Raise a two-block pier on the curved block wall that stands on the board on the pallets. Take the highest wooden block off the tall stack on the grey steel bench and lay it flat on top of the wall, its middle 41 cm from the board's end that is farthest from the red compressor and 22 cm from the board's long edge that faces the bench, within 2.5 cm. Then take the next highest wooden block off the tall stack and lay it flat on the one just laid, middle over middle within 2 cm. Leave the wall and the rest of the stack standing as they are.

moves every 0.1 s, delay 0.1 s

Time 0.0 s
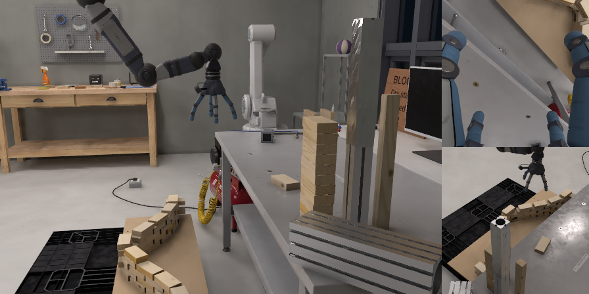C513 R493562663500600500487500599150t500414647i586500647m500586647r414500647e430519652

hold
Ri503500499r497500499
Ri511500495r489500495
Ri517500491r483500491
Ri521500487r479500487
Ri517500489r483500489
Ri511500492r489500492
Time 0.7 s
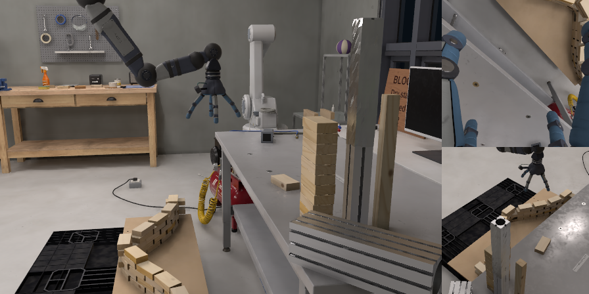C513 R493562663500600500488500599150t500414647i601500639m500586647r399500639e430519652

Ri507500494r493500494
hold
hold
B500497500
B500489500
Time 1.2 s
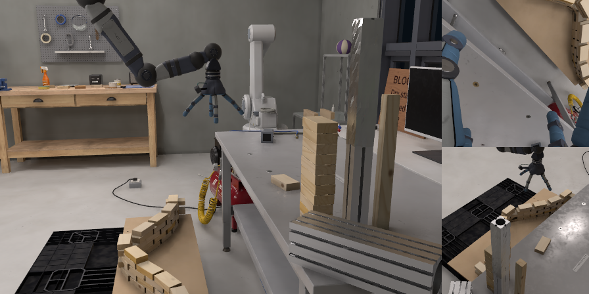C513 R493562663500600500488500599150t500414647i614500629m500586647r386500629e430519652

B500478500
B500467500
B500457500
B499449500
B499442500
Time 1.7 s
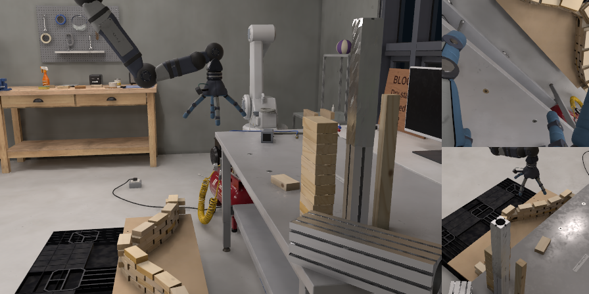C513 R495562647500600500488500599150t500414647i614500629m500586647r386500629e432519639

B500437500
B500433499
B500432499
B499432500
B499435500
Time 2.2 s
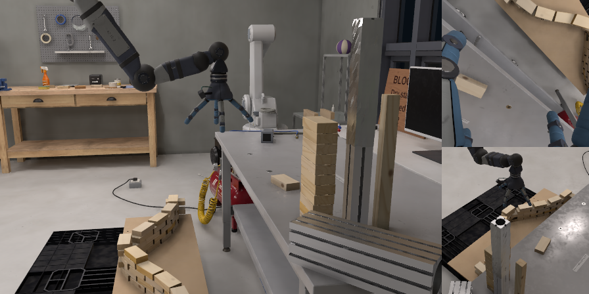C513 R499562613500600500488500599150t500414647i614500629m500586647r386500629e436519605

B500438500
B500444500
B500451500
B500461500
B500470500
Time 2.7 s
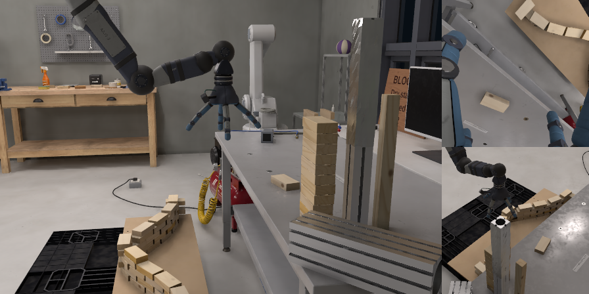C513 R503562583500600500488500599150t500414647i614500629m500586647r386500629e440519574

B500482500
hold
hold
hold
hold
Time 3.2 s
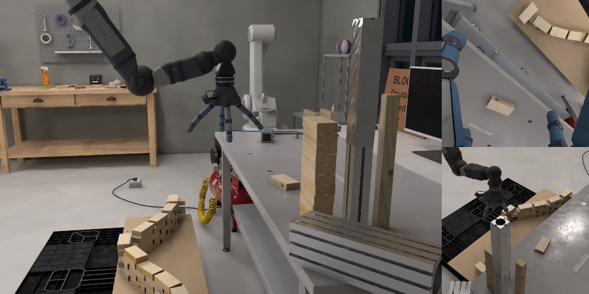C513 R503562577500600500488500599150t500414647i614500629m500586647r386500629e441519566

hold
R502501491
R503501481
R504502467500499501500
R504503458
R502503450500499501500
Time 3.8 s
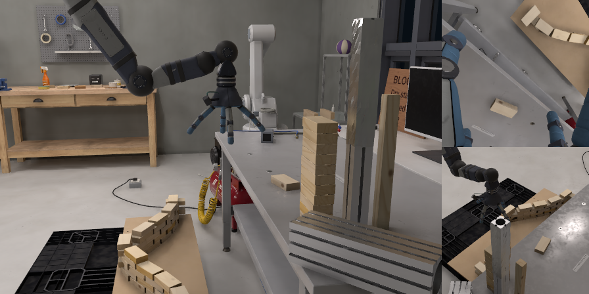C513 R504562569499600500487500599150t500414647i614500629m500586647r386500629e441519563

R499503448500499501500
R496503447500499501500
R495503448500499501500
R492503451500499501500
R491503456500499501500
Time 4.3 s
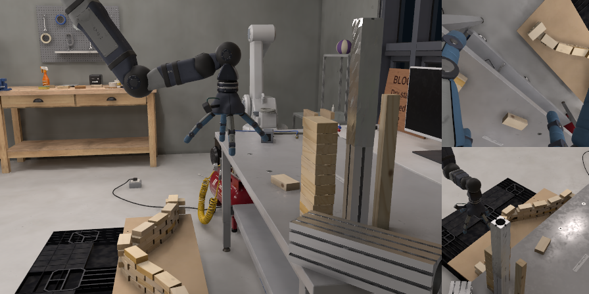C513 R504564542498600501485498599150t500414647i614500629m500586647r386500629e441519551

R492503467
R495501479
R497500490
hold
hold
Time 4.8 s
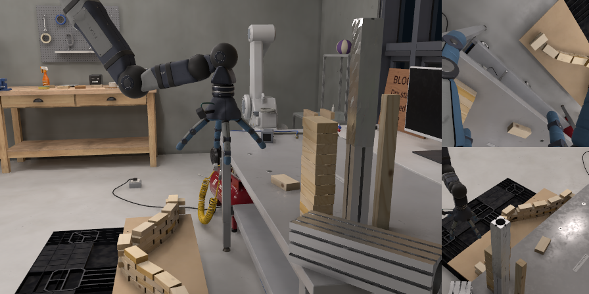C513 R500565526497600502484498599150t500414647i614500629m500586647r386500629e440519544

hold
hold
R503500501498500497500t500502500m500499500
R507500501497501494500t500505500m500495500
R511502503497502489500t500505500
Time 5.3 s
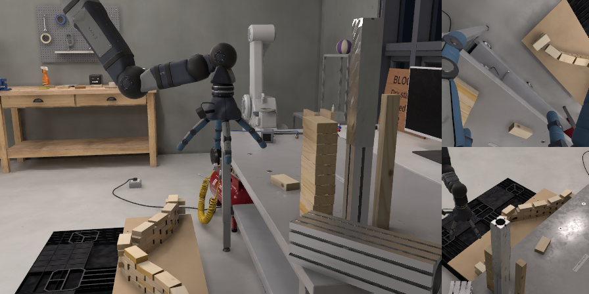C513 R501565526500600500485500599150t500415647i614500629m500585647r386500629e440519545

R515502503496502485500t500504500m500496500
R517502504496503482500t500504500m500496500
R519501503496503481500m500496500
R519500503497503481500m500499500
R519499502498503481500t500505502i499500501m500491502r501500501
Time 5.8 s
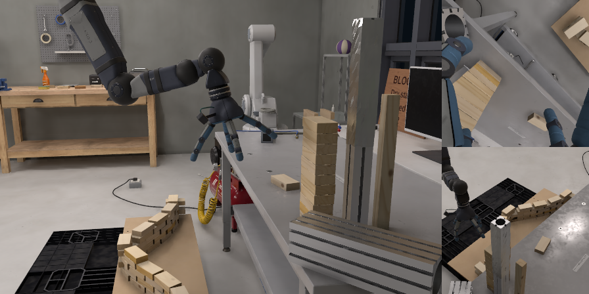C513 R510566528528596492491511599139t500422647i614500629m500577647r386500629e432524548

R519495501498504480500t500499500i501500500m500500499r499500500
R520491500498504480500t500501500m500498500
R523483501499503480500t500507500i497500503m500490501r503500503
R527475502501502481500t500500499i499500501m500502499r501500501
R531468505503501483500m500504499
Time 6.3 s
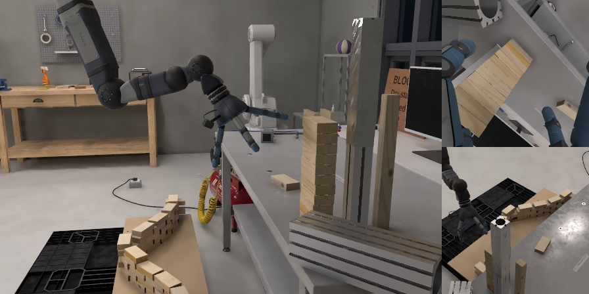C513 R523560528558580487502515599126t500428648i614500630m500570648r386500630e424528551

R535463506505500487500i501500499r499500499
R535463503505498492500
R533466498505497495500
R529471495505497498500
R526476493505497500500
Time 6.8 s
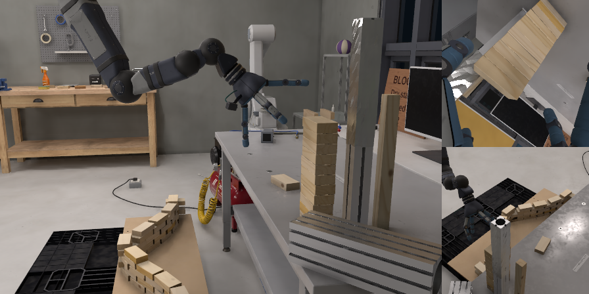C513 R541541530572569494502507600137t500424646i614500629m500576647r386500629e434522544

R519483493505497501500
R512489495504498501500
R505495497
R502498499501499500500
hold
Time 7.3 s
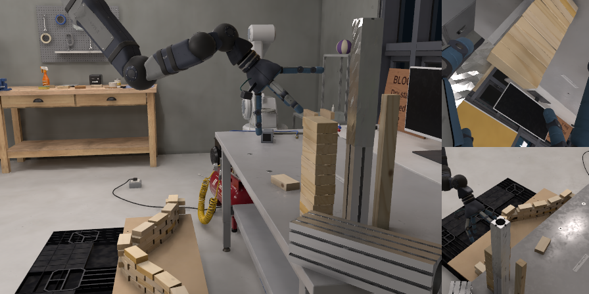C513 R548534527571570500499500600137t500424646i614500629m500576647r386500629e446512536

hold
R508504501500497500500
R517508502500494500500
R525512503501492499500
R529516503501492499500
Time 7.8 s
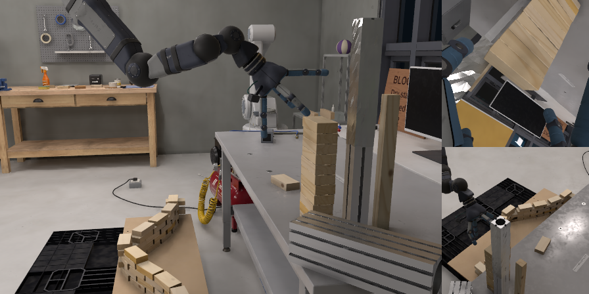C513 R551536528571570504494500600137t500424646i614500629m500576647r386500629e448510535

R528517503500495499500
R524517503
R516516502
R512513500499500500500
R506508500
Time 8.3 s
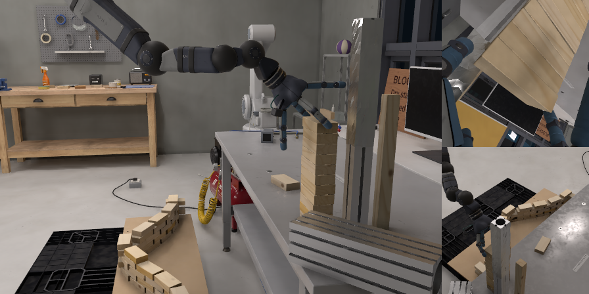C513 R565545529571569511486499599137t500424646i614500629m500576647r386500629e456503535

hold
hold
hold
Rt500504500m500498500
Rt500507500m500495500
Rt500510500m500492500
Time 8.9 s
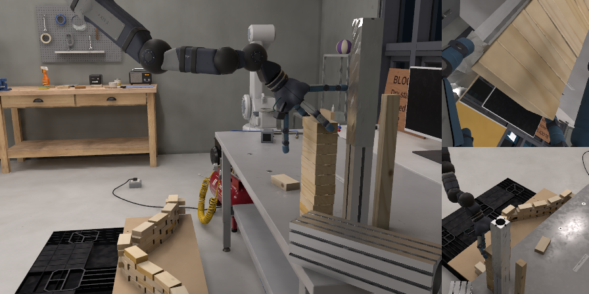C513 R566546529571569510486500599134t500426646i614500629m500575647r386500629e457502536

Rt500510500m500490500
Rt500507500m500489500
Rt500505500m500489500
Rt500496501m500497501
Rt500503501i496500503m500488501r504500503
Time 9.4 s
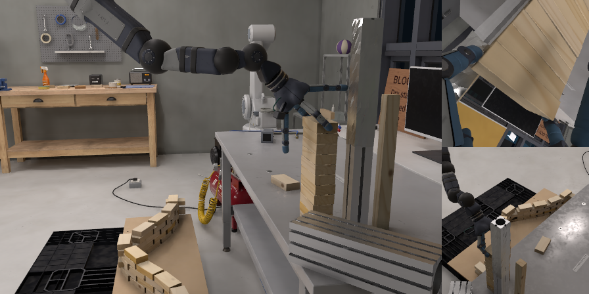C513 R566546529571569510486500599113t500435646i614500629m500564646r386500629e457502536

Rt500511501i494500505m500480500r506500505
Rt500514501i494500505m500477499r506500505
Rt500519499i494500505m500474497r506500505
Ri494500505r506500505
Ri493500505m500474497r507500505
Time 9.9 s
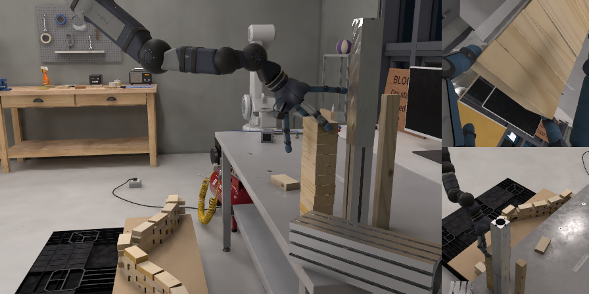C513 R566546529571569510486500599110t500435647i607500635m500561647r393500635e457502536

Ri493500504r507500504
Rr504500503
R500499500i495500503r505500503
R500494500i493500504r506500503
R500488500499501500500i493500504r502500501
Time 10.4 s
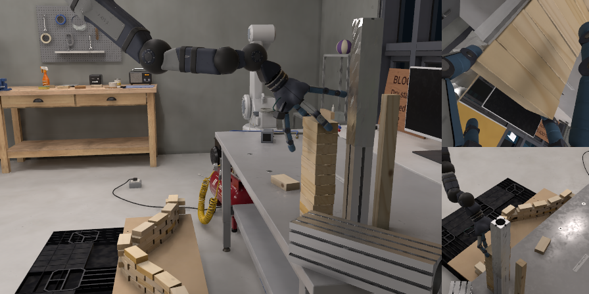C513 R566546529571569510486500599110t500435647i598500641m500561647r401500641e457502536

R498484503497503499500r502500501
R493486508496505499500i497500501r503500501
R482490516495506498500
R472494524495507497500i498500501r503500501
R463503532497505497500r504500502
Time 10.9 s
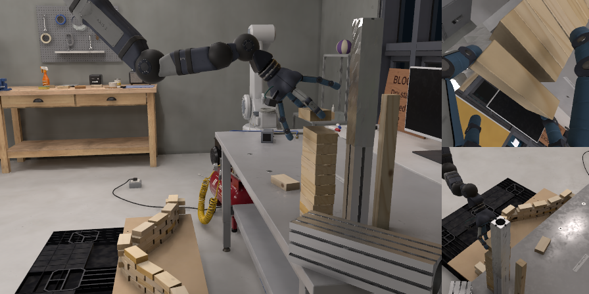C513 R561539533573568500494507600110t500435647i591500645m500561647r407500644e453508541

R461509536
R461514537500500498500
R462516538500498498500
R461518538500497499500
R462517538501497499500
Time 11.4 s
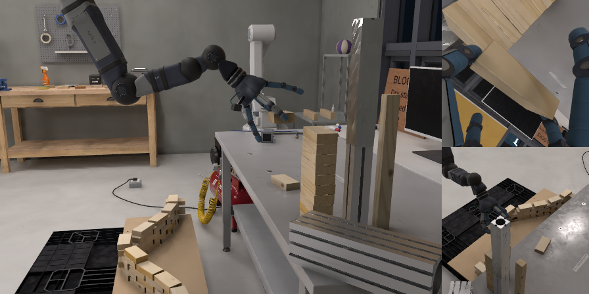C513 R540545553576565498495508600110t500435647i590500645m500561647r411500645e432525555

R463517538501496500500
R463517537501495500500
R462516537501495500500
R460517537501495501500
R461517536501494501500
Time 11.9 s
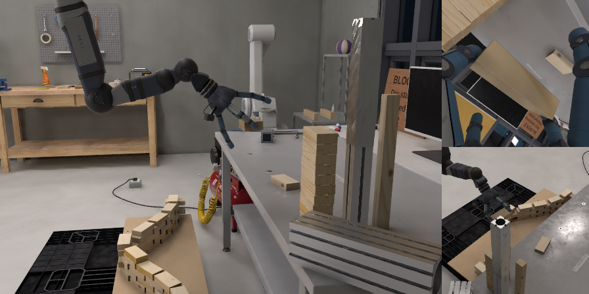C513 R520554573576565505487506599110t500435647i590500645m500561647r411500646e411531561

R461517535502494501500
R460516534502493501500
R459517534501493502500
R458518532501493502500
R458517532501492502500
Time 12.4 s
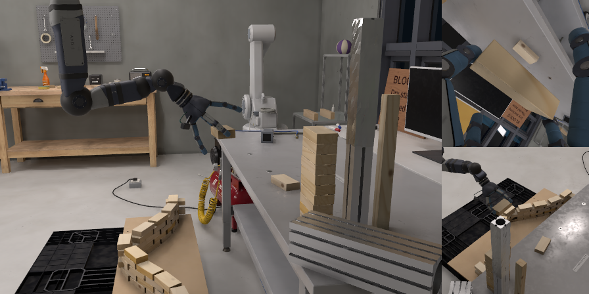C513 R498563592573567515476504597110t500435647i590500645m500561647r411500646e395533558

R457518530501492502500
R457519530501492502500
R456521528501491503500
R456521528501491503500
R457522527501490502500
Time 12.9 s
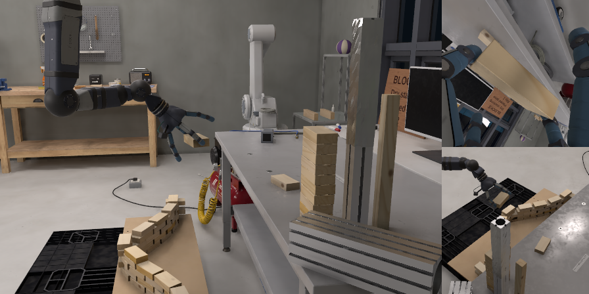C513 R475573608567569527462501592110t500435647i590500645m500561647r411500646e387532548

R457523526501490502500
R457525524501490502500m498474497
R457526525501490502500
R457529523500491502500
R458530522500491501500
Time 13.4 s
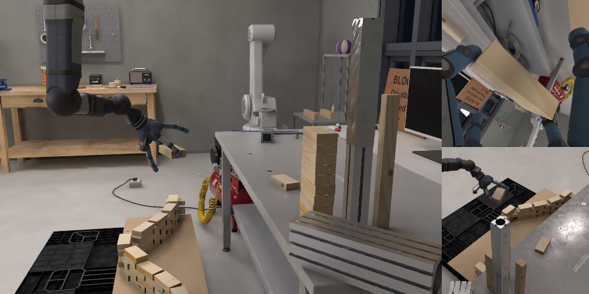C513 R452587621560570539447499585110t500435647i590500645m499561647r411500646e391531540

R459532521501491500500
R461534518501491500500
R464535516500491500500m501474497
R469534512499492500500
R477527508499494500500
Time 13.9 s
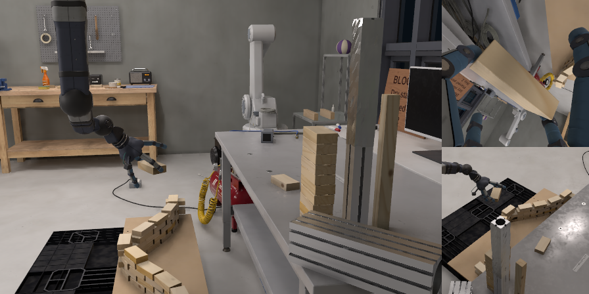C513 R432605632554569548434499575110t500435647i590500645m499561647r411500646e398532545

R485519504
R493510501500498500500
R498503500500499500500
hold
hold
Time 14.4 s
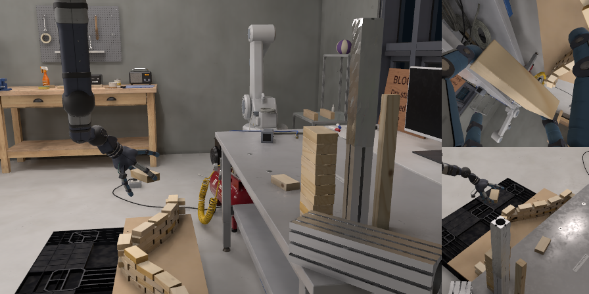C513 R426612633552569550431500572110t500435647i590500645m500561647r411500646e398533551

hold
R500502500
R500505500e500505501
R500509501e500510500
R500512500e500514500
R500515500e500517500
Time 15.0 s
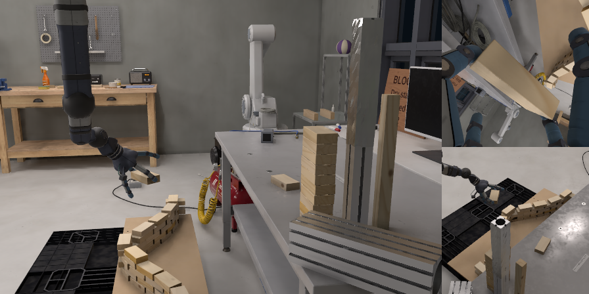C513 R427613633552569550431500572110t500435647i590500645m500561647r411500646e398535551

R500519500e500520500
R500523500e500522501
R500526500e499522503
R500526500e499521503
R500522500e500521501
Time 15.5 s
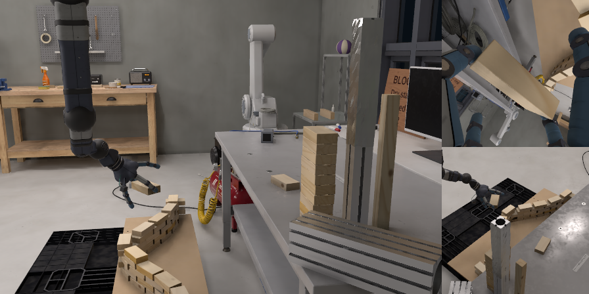C513 R427625633552569550431500572110t500435647i590500645m500561647r411500646e398545551

R500519500e500521499
R500519500e500521500
R500521500e500520501
R499520500e500520501
R499519500e500520500
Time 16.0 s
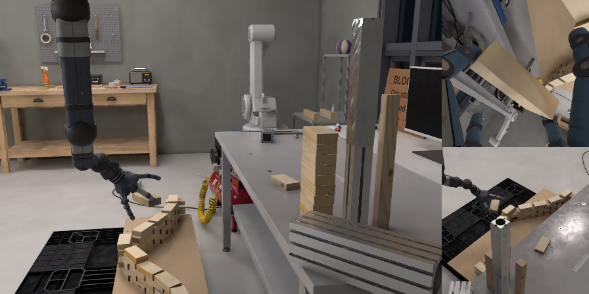C513 R427637633552569550431500572110t500435647i590500645m500561647r411500646e397556552

R500520500e500520500
R501520500e500520500
R500519500e500520500
R500519500e500520500
R500520500e500520500
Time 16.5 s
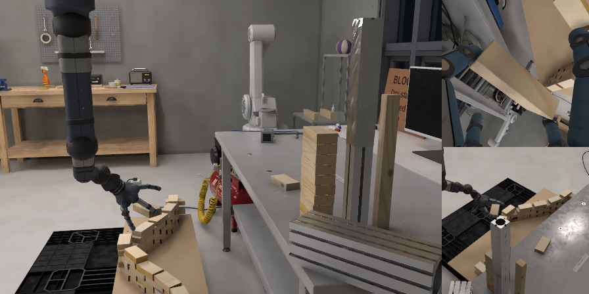C513 R427647633552569550431500572110t500435647i590500645m500561647r411500646e397566552

R500520500e500521500
R499519500e500521500
R500519500e500521500
R500520500e500521500
R500522500e500521501
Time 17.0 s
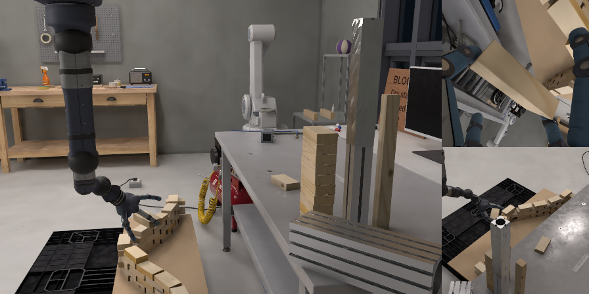C513 R426658633552569550431500572110t500435647i590500645m500561647r411500646e398577552

R500521500e500521501
R500519500e500521500
R500520500e500521500
R500521500e500521500
R500521500e500521500
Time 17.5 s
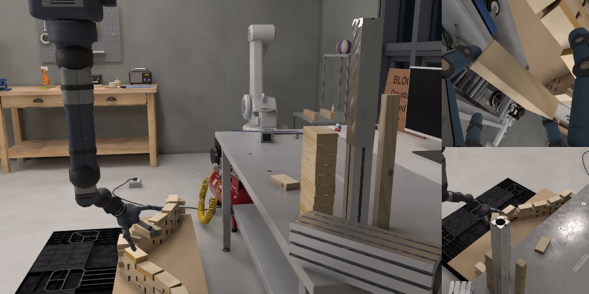C513 R426669633552569550431500572110t500435647i590500645m500561647r411500646e398588552

R500520500e500521500
R500521500e500521500
R500520500e500521500
R500520500e500521500
R500521500e500521500
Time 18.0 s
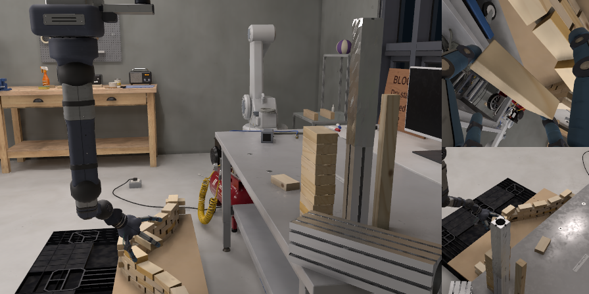C513 R427680633552569550431500572110t500435647i590500645m500561647r411500646e397599552

R500521500e500521500
R500520500e500521500
R500520500e500521500
R500520500e500521500
R500518500e501521499
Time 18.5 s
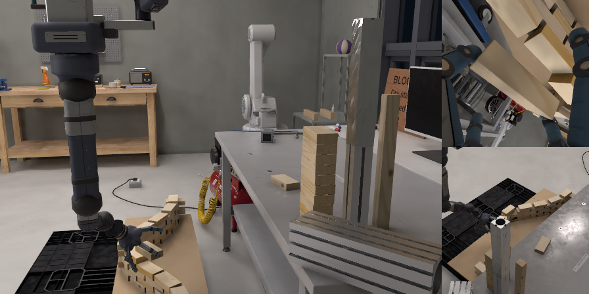C513 R427691633552569550431500572110t500435647i590500645m500561647r411500646e397611552

R500515500e501521497
R500511500e501516498
R500507500e500510499
R500504500
hold
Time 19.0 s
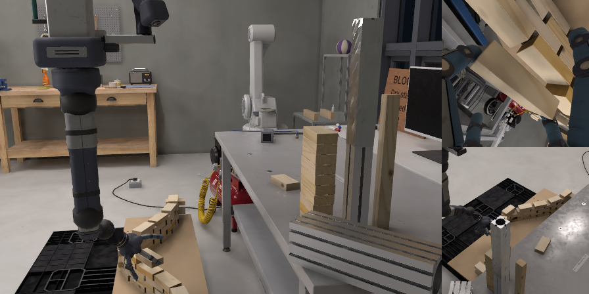C513 R426698633552570550431500572110t500435647i590500645m500561647r411500646e398619551

hold
hold
R503505506
R506511513500500499500
R508516520m498475497
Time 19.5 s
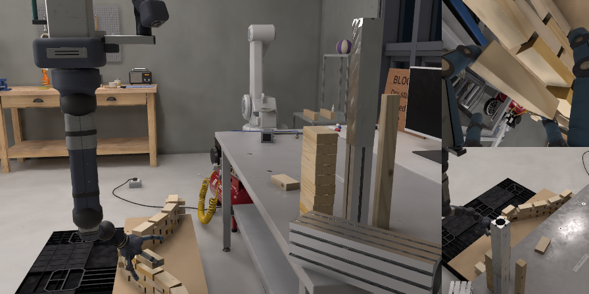C513 R427700634552569550431500572110t500435647i590500645m500561647r411500646e397620552

R508519521
R506519514
R503516506
R501514500m501474497
R500512499
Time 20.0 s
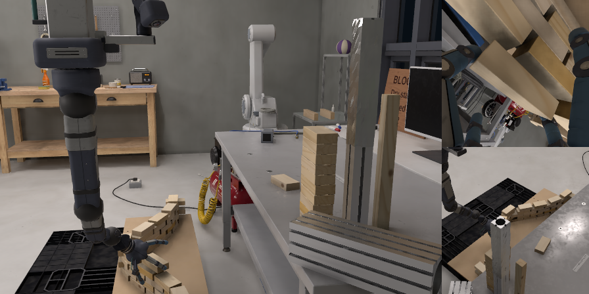C513 R431709642553569550431500572110t500435647i590500645m499561647r411500646e394620566

R500508500
R500505501
R500503500
R500502500
hold
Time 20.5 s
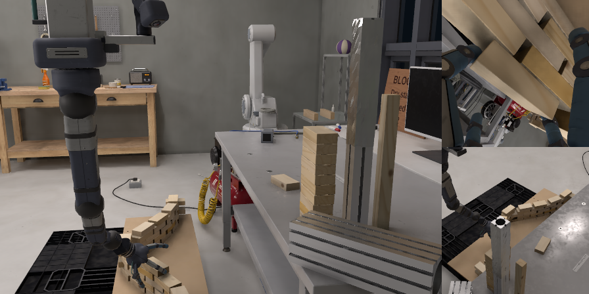C513 R431713642552569550431500572110t500435647i590500645m500561647r411500646e393619571

R500501500
hold
hold
R500501499t500513500m500481498
R500502499t500504500m500493500
Rt500499500m500500501
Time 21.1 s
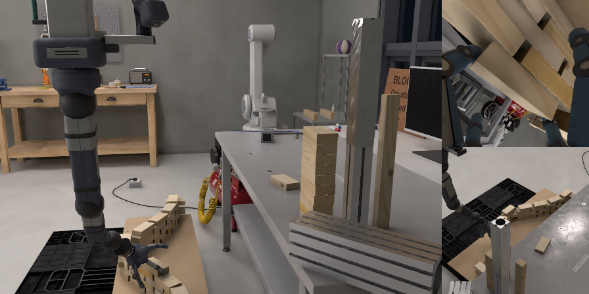C513 R431713642553569550431500572111t500435647i590500645m499561647r411500646e393619572

Rm501500500
Rt500499500m501500500
Rm501500500
Rt500497500m500502500
Rm500503500
Rt500499500m500502500
Rt500499500i508500496m500503500r492500496
Rt500498500i514500492m500506500r486500492
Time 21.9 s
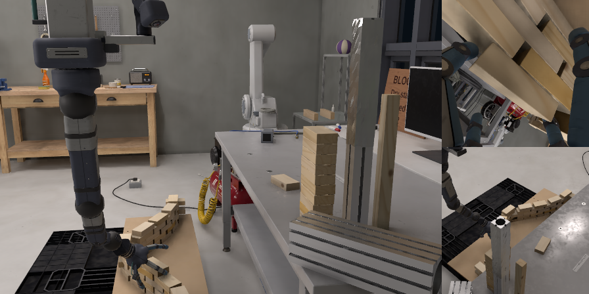C513 R431713642552569550431500572119t500430647i590500645m499565647r411500645e393619572

R500497500i514500492r484500491e501498498
R500492500i513500491m501504500r485500490e501493498
R500487500i511500492r488500491e500486500
R500482500t500501500i509500493r492500493e500481499
R500477501i506500495e501480495
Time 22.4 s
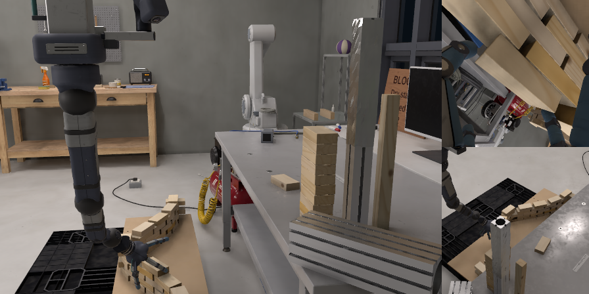C513 R431709642552569550431500572127t500428647i610500633m500571647r390500633e393616571

R500474500r497500498e502481491
R500476499e501481494
R500479500e501480498
R500482500i502500498e500480501
R500482500e500480502
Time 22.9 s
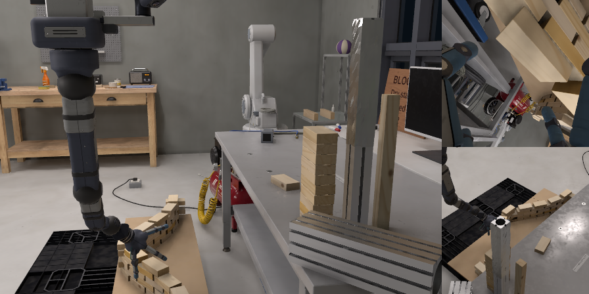C513 R431697642552569550431500572126t500429647i613500631m500571647r385500629e393606569

R500481500e500479500
R500480500e500480500
R500481500e500480501
R500480500e500480500
R500480501e500480500
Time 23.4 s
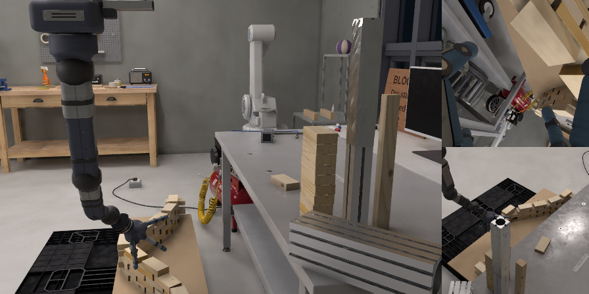C513 R431687642552569550431500572126t500429647i613500631m500571647r386500629e393595569

R500480500e501480499
R500481500e500480500
R500481500e500480500
R500481500e500480500
R500481500e500480501
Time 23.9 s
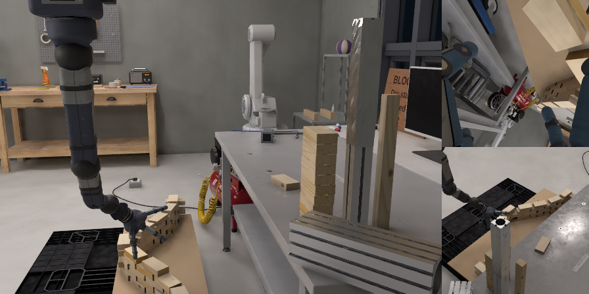C513 R430676642552569550431500572126t500429647i613500631m500571647r386500629e393585569

R500481499e500480500
R500480500e500480499
R500481500e500480500
R500483500e500479504
R500487500e499478510
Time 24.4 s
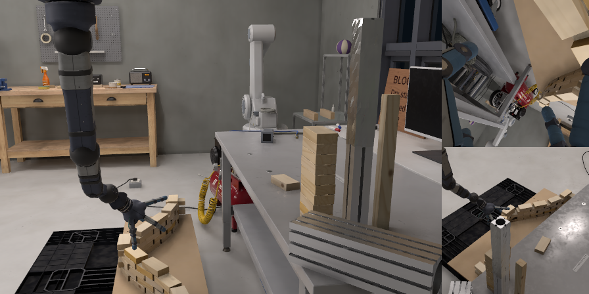C513 R431666642552569550431500572126t500429647i613500631m500571647r386500629e393574569

R500492501e499486508
Re500495502
hold
R500500499
hold
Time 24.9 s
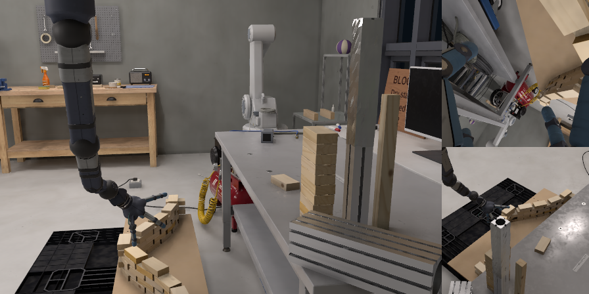C513 R430663642552569550431500572126t500429647i613500631m500571647r386500629e393569572

hold
R506496496500501501500t500496500m500504500
R514492492501502501500t500494500m500506500
R525486484501504500500
R532480480501505500500
R536475474501507500500
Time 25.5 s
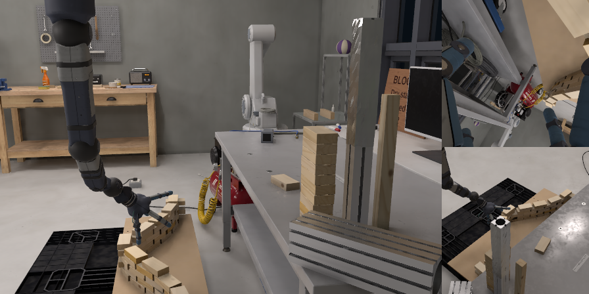C513 R438659637554569548434499575137t500424647i613500631m500576647r386500629e395570564

R538473471501507500500
R537472472501507499500
R537470472501507499500
R537470472501508499500
R537470471501508499500
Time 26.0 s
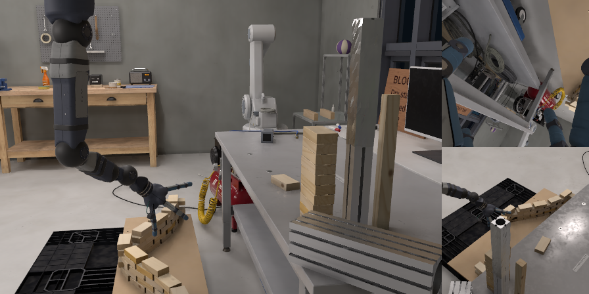C513 R458644622559569542444498583137t500423647i613500631m500577647r386500629e391569547

R536469472501508498500
R536469472501508498500
R536469472501508498500
R537468473502507498500
R536467473502507497500
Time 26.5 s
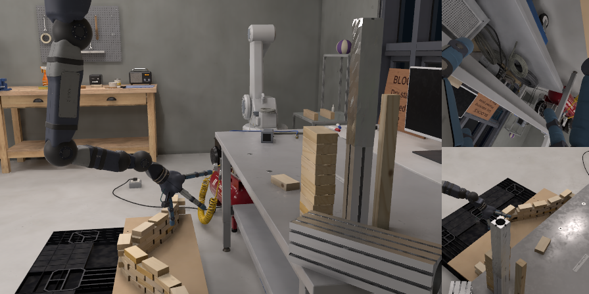C513 R477627607566567534456497590137t500423647i613500631m500577647r386500629e383568547

R535467472501507497500
R534468471501507497500
R534467470501507497500
R532467470501507497500
R531466469501506498500
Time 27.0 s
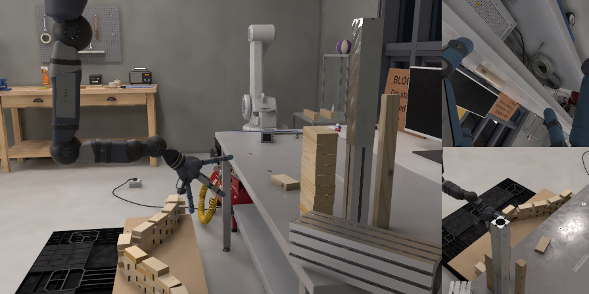C513 R495610591573562527467497594137t500423647i613500631m500577647r386500629e384569555

R530466468500506498500
R530466467500507498500
R528467467500507498500
R527466466499507497500
R526466465499507498500
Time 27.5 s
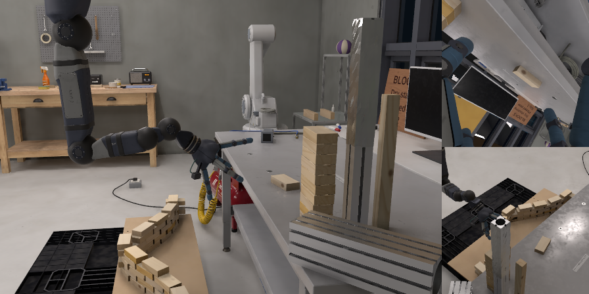C513 R511592573578559518479498598137t500423647i613500631m500577647r386500629e396570558

R526466465499507498500
R527466465499507498500
R526466466499507498500
R526465466498507499500
R527465467498507499500
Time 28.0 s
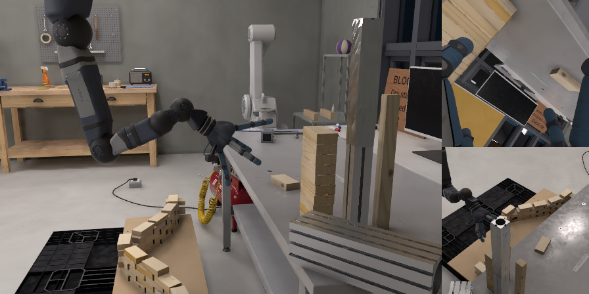C513 R525573555582556507491500600137t500423647i613500631m500577647r386500629e414568553

R529465468499507498500
R529466469500506498500
R530466470500505499500
R531465471500504499500
R530466474
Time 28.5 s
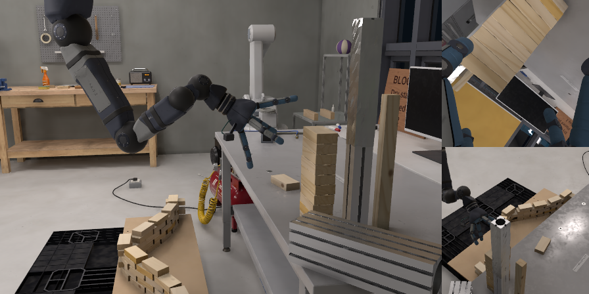C513 R540555537584554497503502600137t500423647i613500631m500577647r386500629e436558543

R527470476501501500500
R521477482501500501500
R513484488501500501500
R506492495
hold
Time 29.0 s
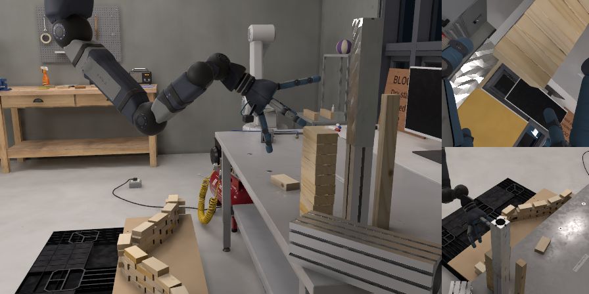C513 R551542527584554496504501600137t500423647i613500631m500577647r386500629e452543532

hold
R500500500
R501500500
R504502500500498502500
R508504500500496505500
R512505499500494508500
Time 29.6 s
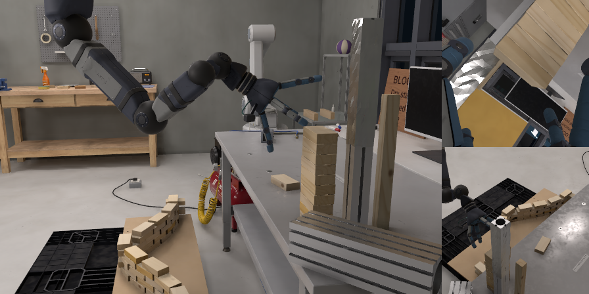C513 R552543528583555497503501600137t500423647i613500631m500577647r386500629e453542532

R515507500500492510500
R516508502500492510500
R516509504501492508500
R514509505501495505500
R513509503500498503500
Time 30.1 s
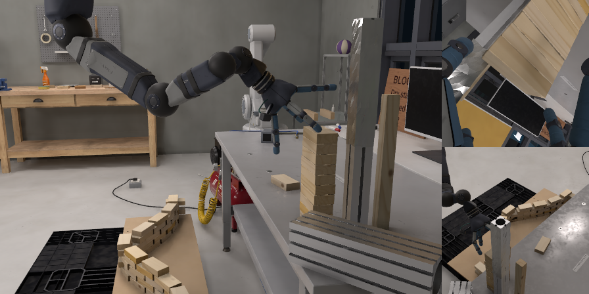C513 R559547529573568508490499599137t500423647i613500631m500577647r386500629e462529528

R512510502
R511511501
R508510500
R506508499
hold
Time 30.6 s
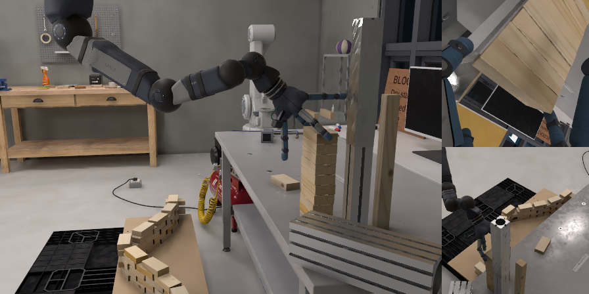C513 R565552529571570510488499599137t500423647i613500631m500577647r386500629e464527530

R501502500499501500500
hold
hold
Rt500504500i502500498m500499500
Rt500507500m500496500
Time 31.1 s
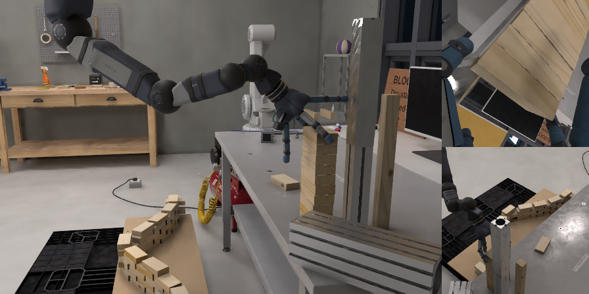C513 R566553529571570509488500599137t500423647i613500631m500577647r386500629e463528531

Rt500510500m500493500
Rt500510500i502500498m500490500
Rm500489500
Rt500505500m500489500
Rt500491500m500490500
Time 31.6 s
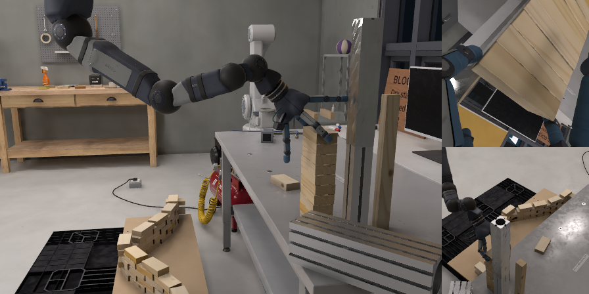C513 R566553529571570508488500599114t500436647i612500631m500566647r386500629e463528531

Rt500499501i501500499m500493501r501500501
Rt500509501i498500501m500487500r504500504
Rt500520500i495500504m500484499r506500505
Ri494500505m500483499r507500506
Rt500521499i495500503m500476498r506500505
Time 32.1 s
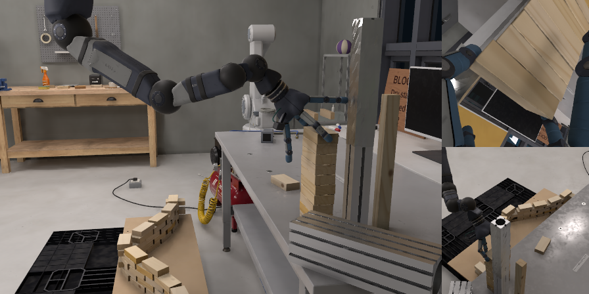C513 R566553529571570508488500599111t500434647i608500635m500561647r389500632e463528531

Rt500519499i497500502r506500505
Ri498500502r506500504
Rt500517499i494500503m499475497r505500503
R500498500i496500502r503500502
R499493500i499500500r505500503
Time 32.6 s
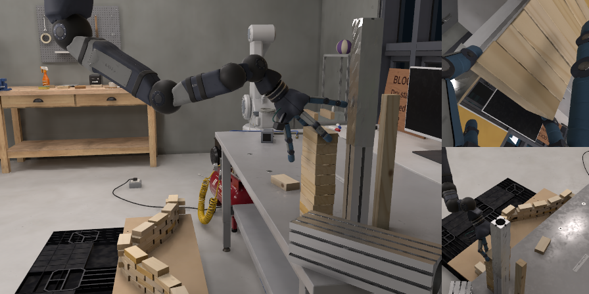C513 R566553529571570508488500599110t500436647i599500641m500562647r399500640e463528531

R499488500499500499500
R497486502498502496500
R493488507497504493500t500518500m500475498r503500501
R484491513496505490500
R476495519496506489500t500518499r503500501
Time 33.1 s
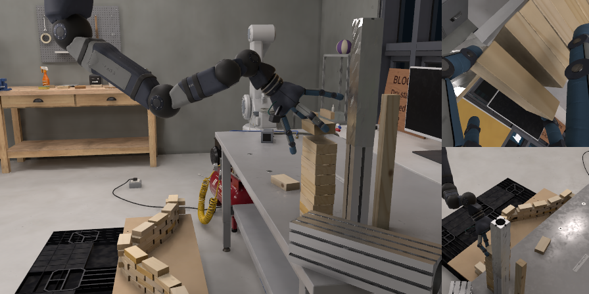C513 R564547531576565503492504600110t500436647i595500643m500562647r404500643e462531532

R466503527497504490500r504500502
R461511534499502491500r505500502
R460517536500499494500
R460521537500498497500
R463523536501497498500
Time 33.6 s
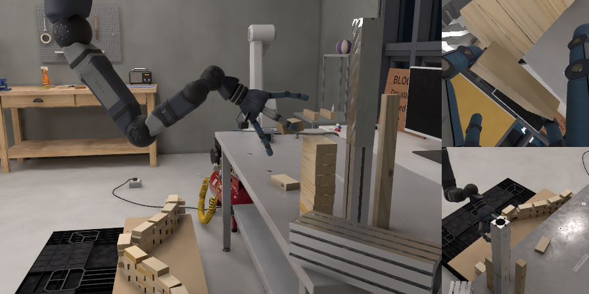C513 R546551547585553498497508600110t500436647i595500643m500562647r410500645e443554546

R463526537501495500500
R464525536501495501500
R465525535502495501500
R464527536502494502500
R464526534501494503500
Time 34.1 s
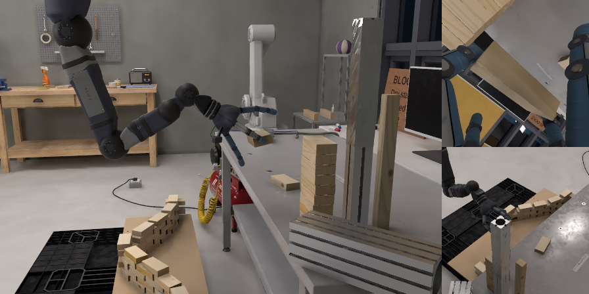C513 R526565567584553507488505599110t500436647i595500643m500562647r410500645e420566557

R464526534501493503500
R463527535501493503500
R462527533501493504500
R462527533501493504500
R461527530500493504500
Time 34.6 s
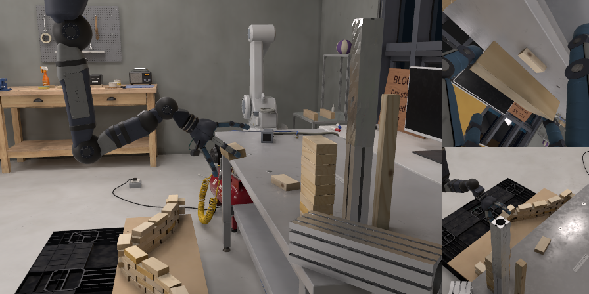C513 R506579585579558518476502597110t500436647i595500643m500562647r410500645e399570559

R460527530500493504500
R460527529500492505500
R459528528500492505500
R458528527500492505500
R458529526499492504500
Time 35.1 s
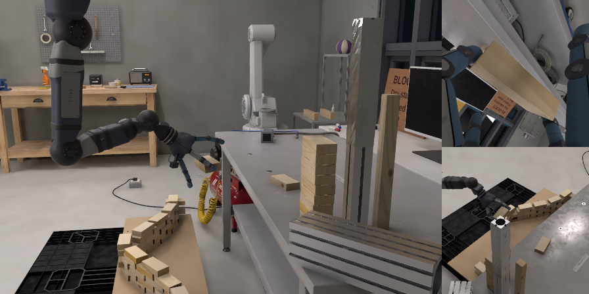C513 R485594600571564528463500593110t500436647i595500643m500562647r410500645e386569551

R459529525499492504500
R459530524499491504500
R458531524499491504500
R458531523500491503500
R459532523500492503500
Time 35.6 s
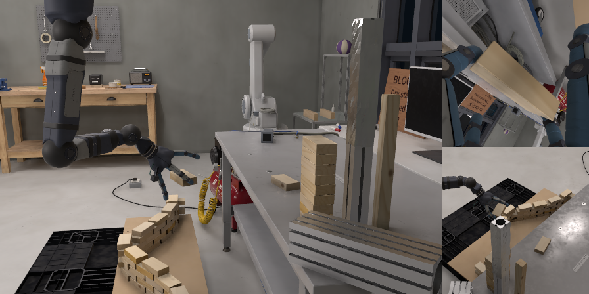C513 R462610614562569537450499586110t500436647i595500643m500562647r410500645e385567540

R460534522499492503500
R460535522500492502500
R460536521500492501500
R461537519500492501500
R463538518500493500500
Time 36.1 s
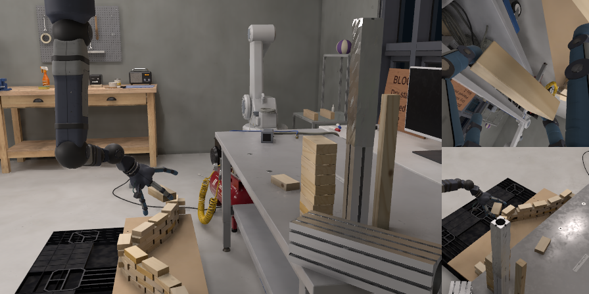C513 R441629625555571545438498579110t500436647i595500643m500562647r410500645e395567537

R466539514500493500500
R469537511500494499500
R477529506499496499500
R485519504499497499500
R494510501
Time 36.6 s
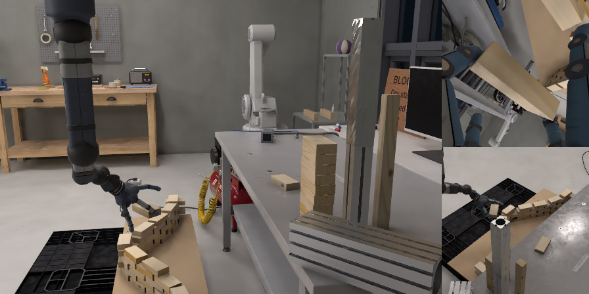C513 R426647632552569550431499572110t500436647i595500643m500562647r410500645e399569548

hold
hold
hold
R500501500
R500505500e500505501
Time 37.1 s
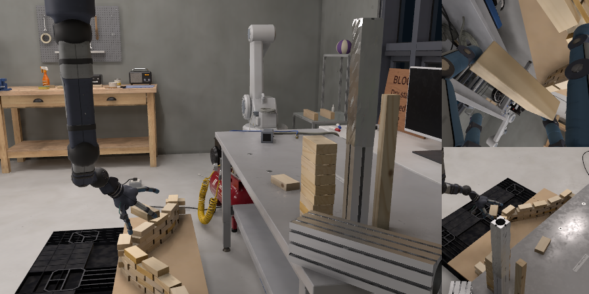C513 R425649632551569550430500572110t500436647i595500643m500562647r410500645e399569550

R500511500e500512501
R500517500e500518500
R500522500e499521501
R500527500e498522503
R500525500e499522502
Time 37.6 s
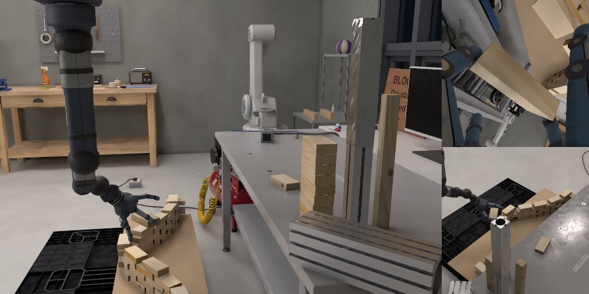C513 R425657632551569550430500572110t500436647i595500643m500562647r410500645e399576550

R500522500e500521501
R500520500e500521500
R500520500e500521500
R500520500e500521500
R500520499e500521500
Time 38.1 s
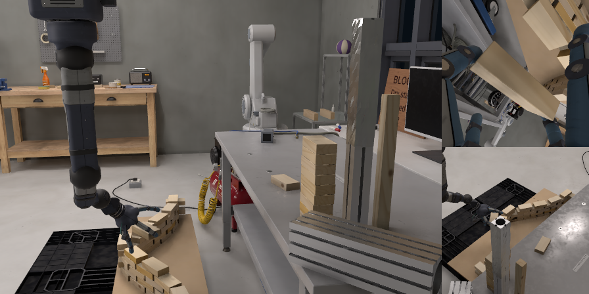C513 R425669632551569550430500572110t500436647i595500643m500562647r410500645e398587551

R500520500e500521500
R500520500e500521500
R500520500e500521500
R500521500e500521500
R500521500e500521500
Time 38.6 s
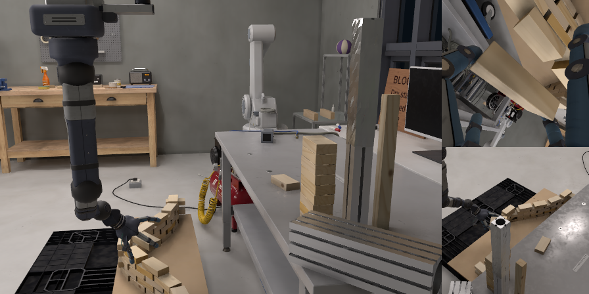C513 R425680632551569550430500572110t500436647i595500643m500562647r410500645e398598551

R500521500e500521500
R500520500e500521500
R500518500e501521499
R500514500e502521497
R500509500e501514497
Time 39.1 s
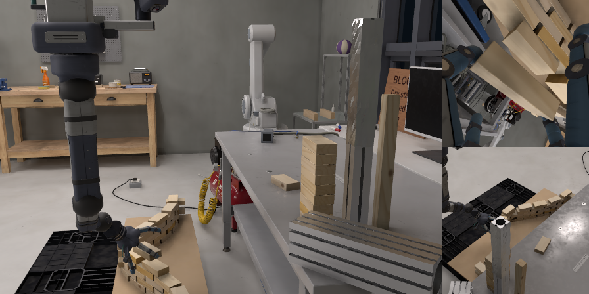C513 R425691632551570550430500572110t500436647i595500643m500562647r410500645e398609550

hold
hold
R503505507500501500500
R506510515500502500500
R510514523500502500500
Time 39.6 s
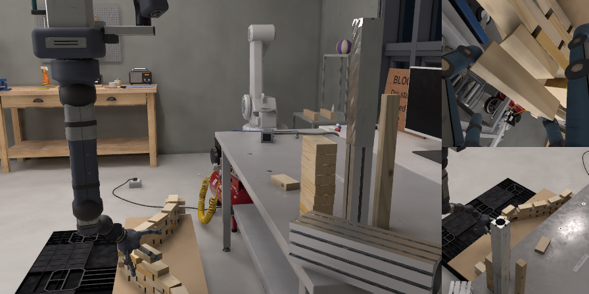C513 R426694633552570550431500572110t500436647i595500643m500562647r410500645e398613551

R513517525500502500500
R511518517500502500500
R505516508
R501514501
R500512499
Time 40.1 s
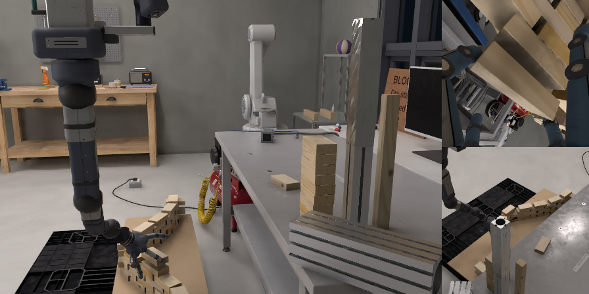C513 R431702642553569548433500574110t500436647i595500643m500562647r410500645e394613567

R500508500
R500505500
R500504500
R500503500
hold
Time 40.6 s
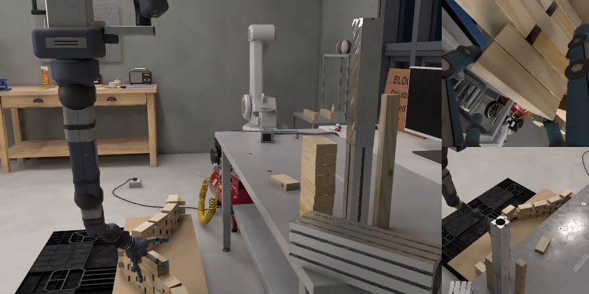C513 R431706642553569548433500574110t500436647i595500643m500562647r410500645e393612572

hold
R500501500t500513500i504500497m500481499
R500502500t500504500i502500499m500493500
Rt500499500i501500500m501500500
Rm501501500
hold
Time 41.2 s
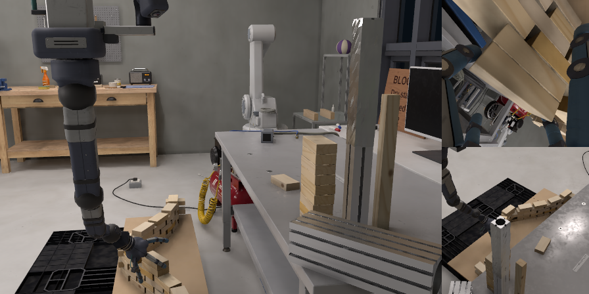C513 R431706642553569548433500574113t500434646i596500643m499563646r410500645e393612573

Rt500500501m500501500
Rt500496500i503500498m500504500r495500498
R500499500t500489500i508500495m500510500r489500494
R499495500t500486500i511500493m500514500r484500491
R499489500t500488501i509500493m500514500r484500490
R498482498t500491500i506500496m500513500r486500491
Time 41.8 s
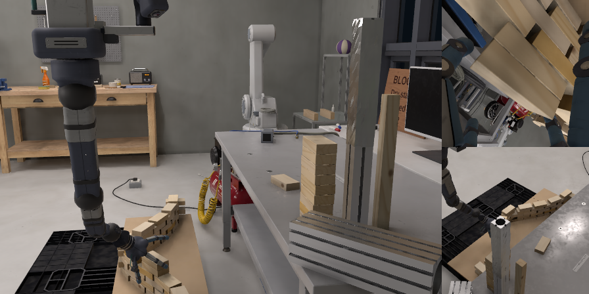C513 R430705642553569548433500574138t500421647i604500638m500576647r398500638e393612572

R497474497500500499500i504500497r491500493
R493464494500500497500i510500492
R489457491501500496500r497500497
R484457485501500498500i504500496
R483461482500501501500i503500497
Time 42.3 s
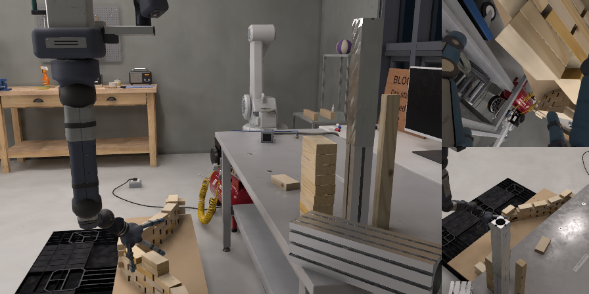C513 R427687639555568549433502574150t500414647i612500631m500586647r387500630e395613557

R486472484500501502500i503500497
R490483489500500502500i503500498
R495492494500500502500
Ri503500497
R500500500i502500498
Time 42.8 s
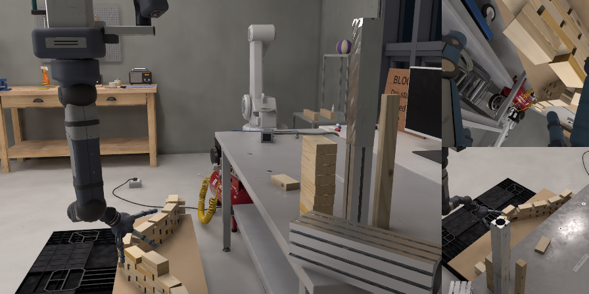C513 R421677632553570548433499574150t500414647i613500631m500586647r386500629e401613549

R500500500
hold
hold
hold
hold
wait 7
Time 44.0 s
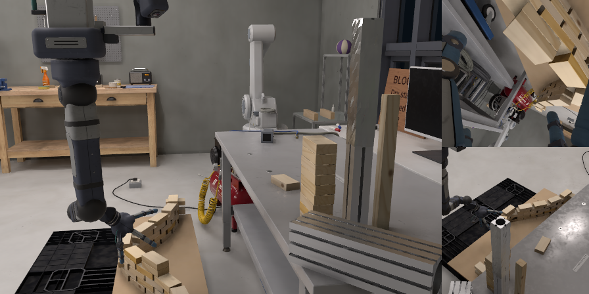C513 R421676632553570548433499574150t500414647i615500629m500586647r386500629e401613549

hold
hold
hold
hold
hold
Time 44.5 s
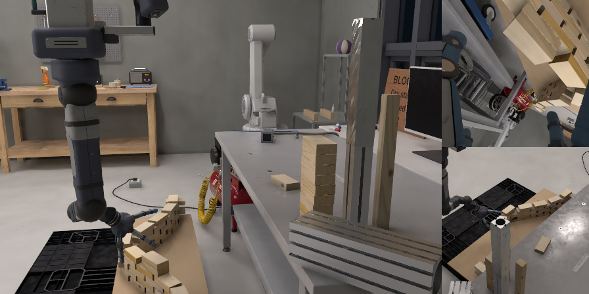C513 R421676632553570548433499574150t500414647i615500629m500586647r386500629e401613549

done
